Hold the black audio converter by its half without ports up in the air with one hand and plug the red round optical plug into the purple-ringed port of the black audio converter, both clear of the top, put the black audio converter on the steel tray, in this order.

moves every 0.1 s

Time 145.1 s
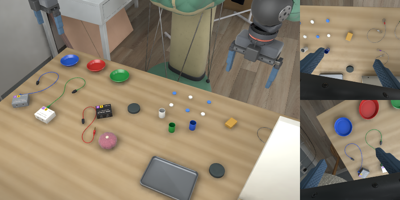C545 R413631477500600500580500439110e367592594 L577627402500600500579500439110e681591473

R500499502 L500498502
R501499500 L497499502500504501500
R502501496499499500500 L491502503499510502500
R503503492499497500500 L484505504499517503500
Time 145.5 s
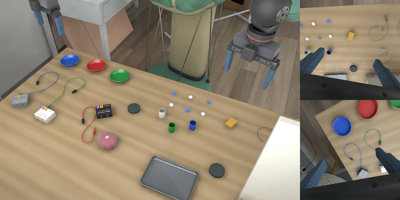C545 R413632475500600500580500440110e367592593 L575628403498600500573501432110e681591473

R504505488499496500500 L478507505498523503500
R506507483499495501500 L471509506497529504500
R508509479498494501500 L465511507496534505500
R510510476498493501500 L461512508496536506500
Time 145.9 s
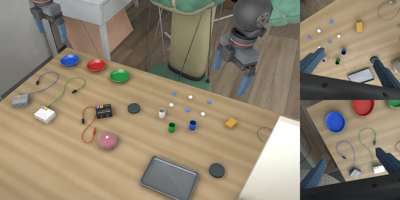C545 R416636467499600498585500447110e370593587 L562633405491600498536501407110e677591470

R510510475498493500500 L459512508495537506500e481495485
R511510475498493500500 L458512508494536506500e479493484
R510510475497493501500 L458512509493536505500
R510510475497493501500 L456513510492536505500
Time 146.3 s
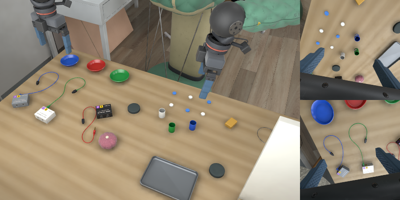C545 R421641455499600495590499456110e375596578 L544640408482598496482493402110e670589464

R510511475498493501460 L456514509491536505500
R509510475498494501460 L456513509490535505500
R510510475497494501460 L456513509489535505460
R510511475497493501460 L456513509489535505460e470501482
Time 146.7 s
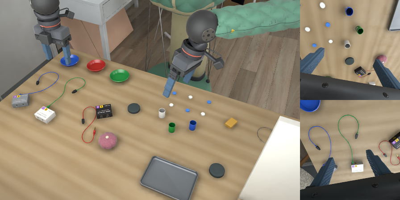C545 R425646444498600492594499465070e381598568 L525646411473596494437477426102e660590458

R510510475498493500460 L457513509488535504460e470498483
R510510474498493500460 L457513509487535504475
R510510474498493501460 L458513508486535504500
R510509475497494501475 L460512507485533504500
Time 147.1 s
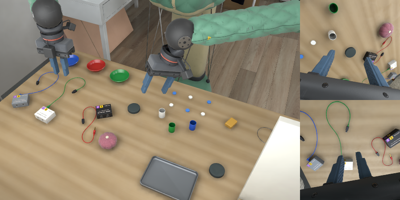C545 R429651432499599490597499476020e388601559 L506653414464593492411463473066e650590452

R512510475497494501500 L461513508484534504500
R510510476498493501500 L464513508484533503500e471506487
R510510475498493501500 L465512507483533503500e472506488
R510510475498493501500 L467511507482533503500e473507489
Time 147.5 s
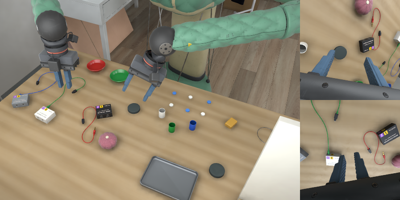C545 R434656421499599487599499485020e395603551 L491659416456589490413460527066e639592447

R510511476497493500500 L470513506481533503500e477507491
R509509477497494500500 L473512505480532503500
R508510479498494501500 L476512504480531502500
R508505481498494501500 L479509503480530502500
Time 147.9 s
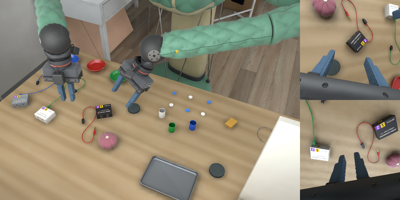C545 R438661411500599485600500495020e404605543 L479665417448584488439473574066e632594444

R507506485498496501500 L484509503481528502500
R505504489498497500500 L488507504483524502500
R504503491499497500500 L492506503484521501500e490505497
R503501494499498500500 L495504501487516501500e493502498
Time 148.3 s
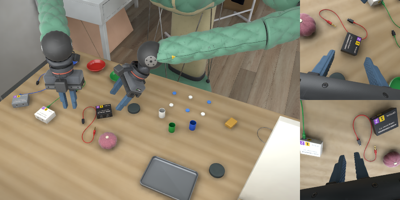C545 R440664405500599483600500500020e409606539 L475669418442580487468493595066e629596443

R503500496499498501500 L496502501490512501500
R500500498 L498501501494508501500
hold
L501500502
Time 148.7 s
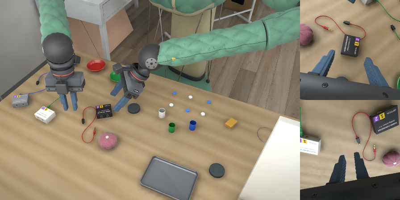C545 R440664404500598483600500501020e410607538 L474669418440579486478500597066e629596443

hold
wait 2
R500498502
R500497503 L500496502
L500496503
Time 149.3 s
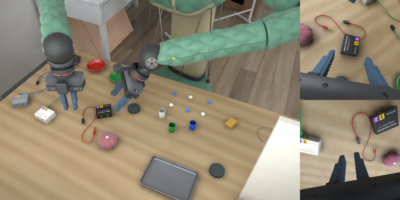C545 R440664405500598483600500501020e410607538 L474669418440579486477499597066e630596443

R500497502
hold
hold
L492509498
L485520496499500499500
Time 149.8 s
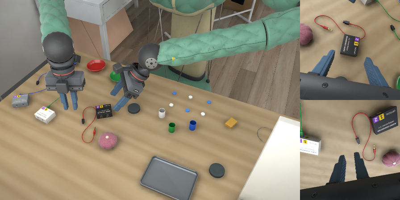C545 R440664405500598483600500501020e410607538 L473671418440579486477499597066e628597442

L483522497
L485517498
L491510500
L496503500
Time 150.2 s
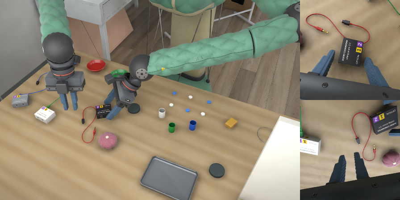C545 R440664404500598483600500501020e410607538 L467679416441579486477500597066e621601441

hold
R500498502
L500499502500500500460
L500499502500500500460
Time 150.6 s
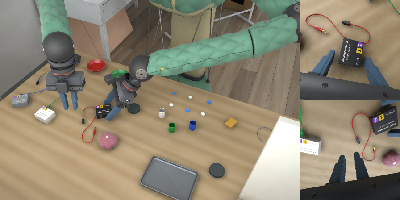C545 R440664405500598483600500501020e410607538 L467679416440579486477500597066e621601440

L500498501500500500460
L500498501500500500460
L500498502500500500460
L500498502500500500490
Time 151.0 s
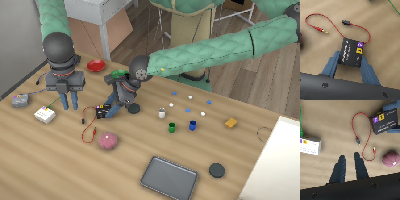C545 R440664405500598483600500501020e410607538 L467679416440579486477500597044e621601440

L500498501500500500490
L500498501500500500490
hold
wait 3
L501485501498499501500
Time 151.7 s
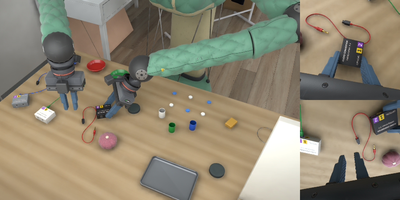C545 R440664405500598483600500501020e410607538 L467679416440579486477500597044e621601440

L503472500497497502500e503493500
L508466497494493504500e509492502
R502498501 L512469494491489505500
R511502493 L517475493489487506500
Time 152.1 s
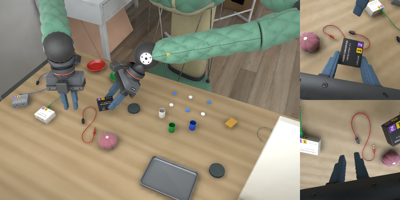C545 R441664404500598482600500501020e410607538 L471666414438573471465508593044e627597442

R521505485 L521479492488486507500
R528505480 L524483491489487507500
R529505479 L526484490488487507500
R526506481 L527487491488487507500
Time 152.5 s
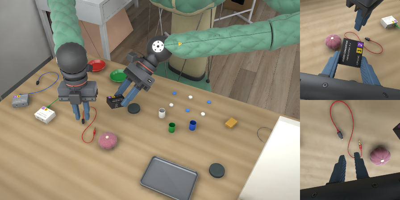C545 R453667395500599483600500501020e422608530 L482660409440560447447519582044e637602446

R521508485 L528488491489487507500
R514511491500500499500 L528489491489486507500
R508512496 L528489491488486507500
R503508499 L525487492488487506500
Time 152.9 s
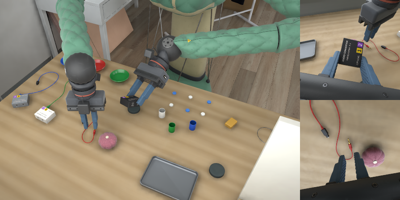C545 R458672391501599483600499501020e431610525 L494655405447544427429525566044e646607450

L523486493489488506500
L514489496493492504500
hold
R500498502 L500498501
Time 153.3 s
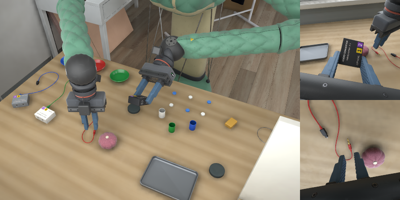C545 R458673391501599483600499501020e431611525 L499652403452535419422527557044e649609451

hold
R501499502
R502507502499499500500
R503515501
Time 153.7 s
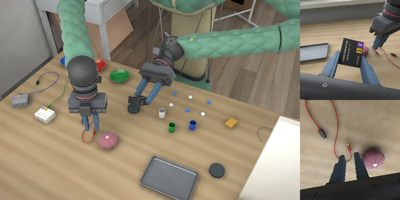C545 R459675391501598482600499502020e431611525 L499653403452535419423527557044e649609451

R501518501
R501515502
R500508502
R500502502
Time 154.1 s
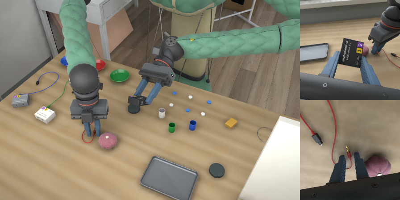C545 R459681391501598482600500502020e432615525 L499653403452535419423527557044e649609451

hold
R501499502500500501480
hold
hold
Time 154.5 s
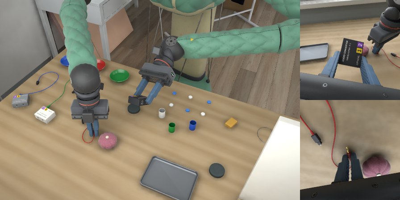C545 R459681391500598483600500502006e433615525 L499652403452535419423527557044e649609451

hold
hold
hold
R499489502499504499500 L498498501499499501500
R499480502499510498500 L496498500499498501500
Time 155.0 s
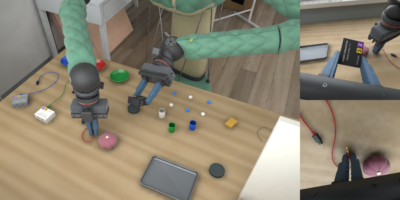C545 R459679391500598482600499498006e432615525 L498653403453535419422526557044e648609451

R499475503500515497500 L495497499498498501500
R499478504500517497500 L494496499498498501500
R499480504500518497500 L494497499498498501500
R499481504500519496500 L493497498498498501500e487502494
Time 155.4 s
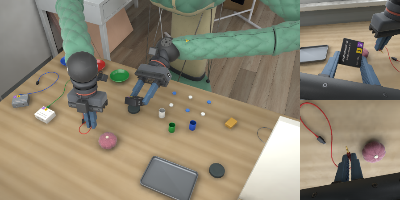C545 R459670392500598482596495472006e430610526 L496652402455532417420527554044e645610449

R499482505500520496500 L493498498498498501500e486502494
R498483505500519496500 L492497498498498501500
R499483505500519496500 L491497498498497501500
R499484506500519496500 L491498498497497502500
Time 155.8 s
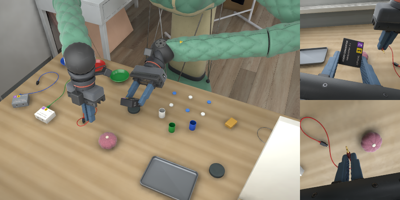C545 R458664393501598482584490446006e427608527 L492652400457529414418527550044e640611447

R499485506500519497500 L491498498497497502500
R498486505500519497500 L491497497497497501500
R499487505500519497500 L491497497498497501500
R499487506500519496500 L491497498498498501500
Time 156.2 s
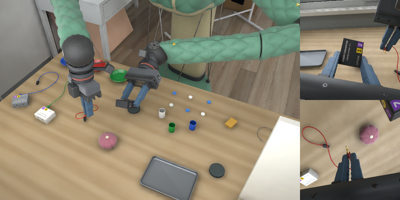C545 R458659395500598482565486425006e425605528 L489652398460525412415526546044e635613445

R500487506499519496500 L492497498497498501500
R500488505499519496500 L493497498497497501500
R501489505500519496500e508504495 L493498499498498502500
R501490505500519496500e508506495 L493498499498498502500
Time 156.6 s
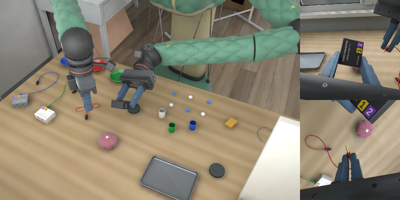C545 R458655396501598482540483410006e423604529 L486652397463521410413526542044e630614444

R501492505500519497500 L494498498498498501500
R501492504500519497500 L494497498498498500500
R502492504500519496500 L495497499499498501500
R503493504500519496500 L495497500499498501500
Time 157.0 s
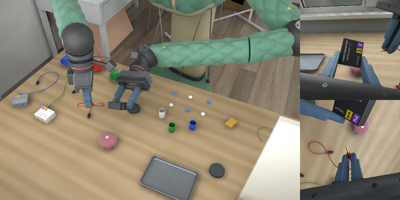C545 R458652397501598482512482402006e422604530 L483651396465519408412526539044e626615443

R504494503500519496500 L496498500
R505495502500519497500 L496498500498499501500
R505495502500519497500 L496497500
R505496501500519496500 L497497500499499501500
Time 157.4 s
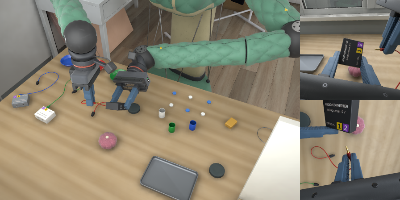C545 R460651398500598482483482403006e422604530 L482651395466517407411526537044e624616442

R506496500500519496500
R507497500500518496500 L499498501
R508498499499513498500
R509499498499508499500
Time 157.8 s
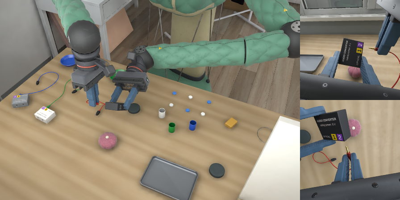C545 R463651397501598481461483410006e424604529 L481651395467517407410525537044e623616442

R506498499500504499500
R502498501
hold
hold
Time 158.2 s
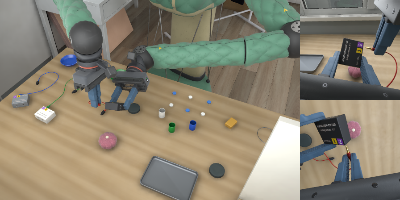C545 R464651396501598481458483411006e425604528 L481651395467517407410525537044e623616442

hold
hold
hold
hold
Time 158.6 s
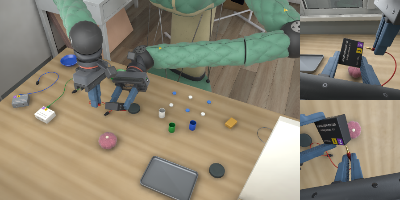C545 R465651396501598481459483411006e425604528 L481651395467517407410525537044e623616442

R502497501500500501500
R505496500
R506496499500500501500
R505497499
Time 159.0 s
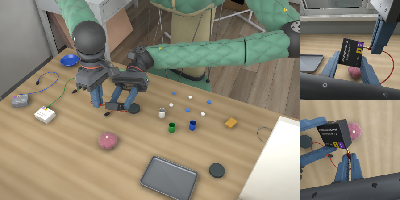C545 R466650395500598482459483410006e427603527 L481651395467517407410525537044e623616442

R505497500
R506496499500499500500
R508496498
R510495498499499500500
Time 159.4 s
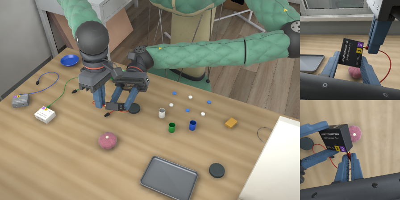C545 R469649394499598482460483410006e429602526 L482651395468517407410525536044e623616442

R511495498499498499500
R511495498499498499500
R509496498
R506497500
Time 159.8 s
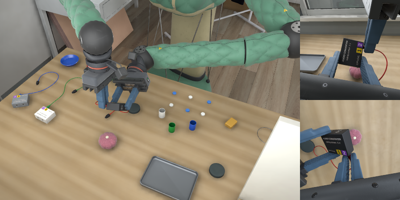C545 R471649393499598482461483410006e431602525 L482651394469516406410525535044e623617442

R499498503499501499500
R495500506500502499500
hold
R498499503
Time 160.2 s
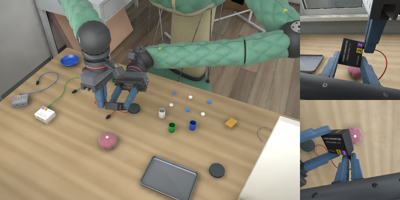C545 R470649394500598482459483410006e430602525 L481651395467517407411526537044e623616442

hold
hold
hold
hold
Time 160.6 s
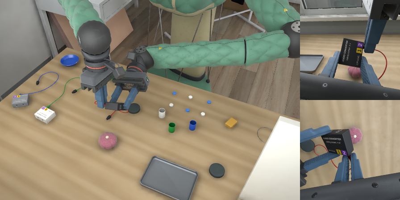C545 R470649394500598482459483410006e430602525 L481651395466517407411526537044e623616442

R498498502500500500520
hold
hold
hold
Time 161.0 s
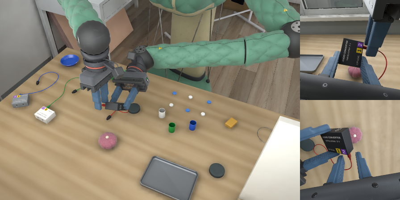C545 R469649394500598482459483410026e429602525 L481651395467517407410525537044e623616442

R500495503
R500485505
R498474509
R495464516
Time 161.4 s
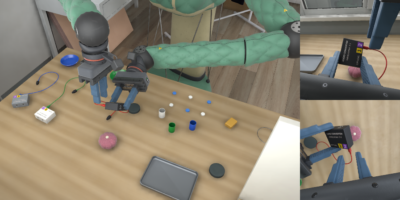C545 R469642397500598482459483410026e428600526 L481651395467517407410525537044e623616442

R491460522 L501499500501500499500
R487460527 L507502492504501499500
R486463530 L514505483509502498500e513494503
R488467527e484494511 L521508474513503497500e518488504
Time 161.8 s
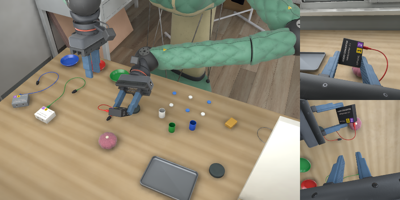C545 R463626408500598481459483410026e417592533 L485653390466526410412524541044e627615443

R491474521 L525510468515503497500
R495486511 L527512464516503497500
L527513462517504496500
L529513461518504496500
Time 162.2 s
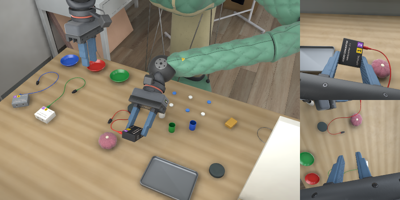C545 R462622411500598482459483410026e412590536 L497660373463549421415517550044e637609446

R500498502 L530511462517504497500
L530511465517504496500
L532511467517503496500
R499498502 L532511471516503496500e499490499
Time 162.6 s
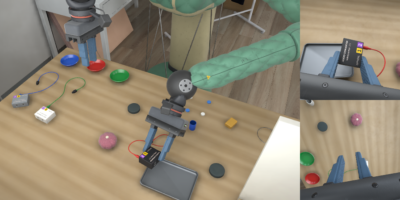C545 R462621411500598482459483410026e412590537 L510666358463569438419508557044e643605448

L531510475515503497500
L528508481513503497500
L522505488510502498500
L512502496
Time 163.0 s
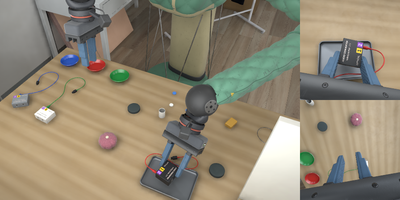C545 R461621411500598482459483410026e412591537 L521670350463579452421500561044e644602449

L503499501501500499500
R500498502 L500498502
hold
hold
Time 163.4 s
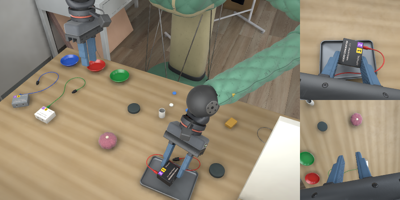C545 R461621411500598482459483410026e412591537 L521670350463580452421501561044e644602449

hold
L500506503e490501496
L501515504e490503496
L501517504
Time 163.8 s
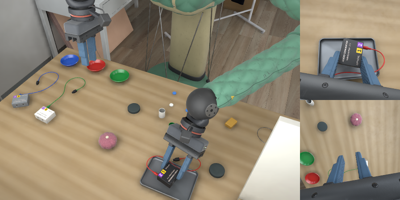C545 R461621411500598482459483410026e412589537 L522674351464580452421501561044e644601449

L500516503
L499509501
L500505501
hold
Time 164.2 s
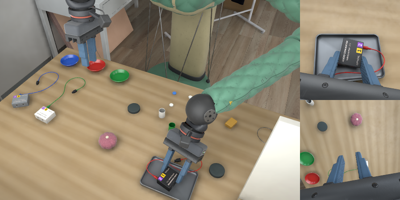C545 R461621411500598482459483410026e412590537 L522678351463579451421500561044e644603448

hold
hold
R500499501 L500500501
L500500501500500500513
hold
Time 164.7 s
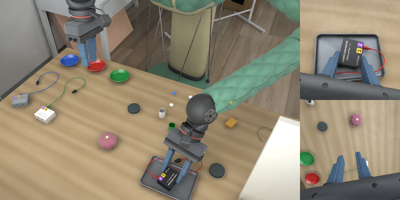C545 R461621411500598482459483410026e412590537 L522679351463579451421500561050e644604449

hold
hold
L500496503
L503488506
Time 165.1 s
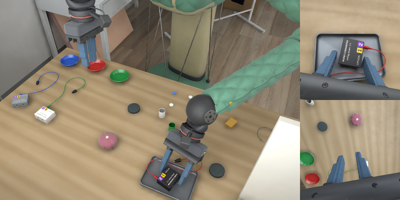C545 R461622411500598482459483410026e412590537 L522679351463579452421500561057e644604449

L506478510
L509469516
L512465520
L512464523
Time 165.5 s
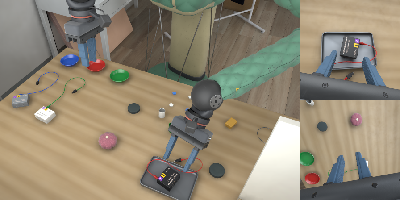C545 R461621411500598482459483410026e412590537 L526668357463579451421501561057e651601452

L511468524
L511471523
L508475519
L505485512
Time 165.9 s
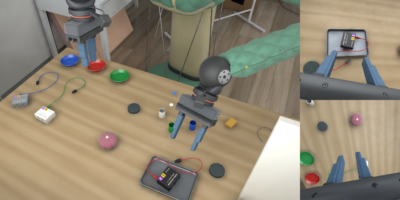C545 R461621411500598482459483410026e412590537 L530656366463579451421501561057e659598457

L501494505
hold
hold
hold
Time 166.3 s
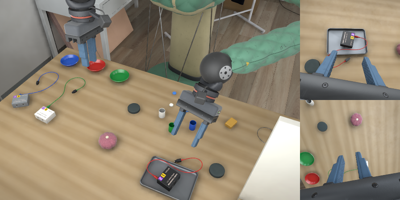C545 R461622411500598482459483410026e412590537 L530655366463579452421500561057e660598457

hold
L500498502
Re508502494 Le492498495
hold
L500497501
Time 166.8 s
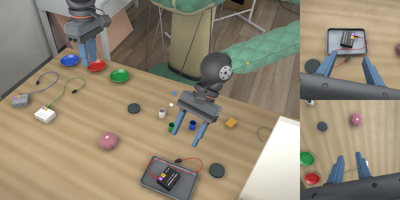C545 R461622411500598482459483410026e412589537 L530655367463579452421501561057e660597457

hold
hold
hold
hold
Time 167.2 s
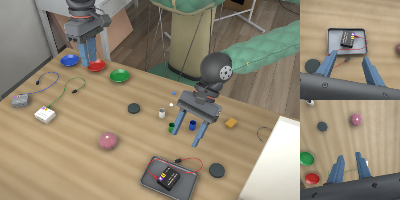C545 R461621411500598482459483410026e412589537 L530655367463579452421500561057e660597457

hold
hold
hold
hold
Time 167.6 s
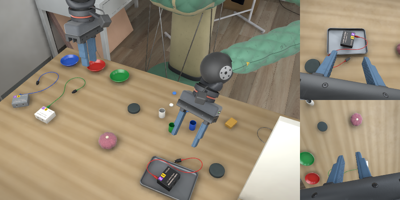C545 R461621411500598482459483410026e412589537 L530655367463579452421500561057e660597457

done
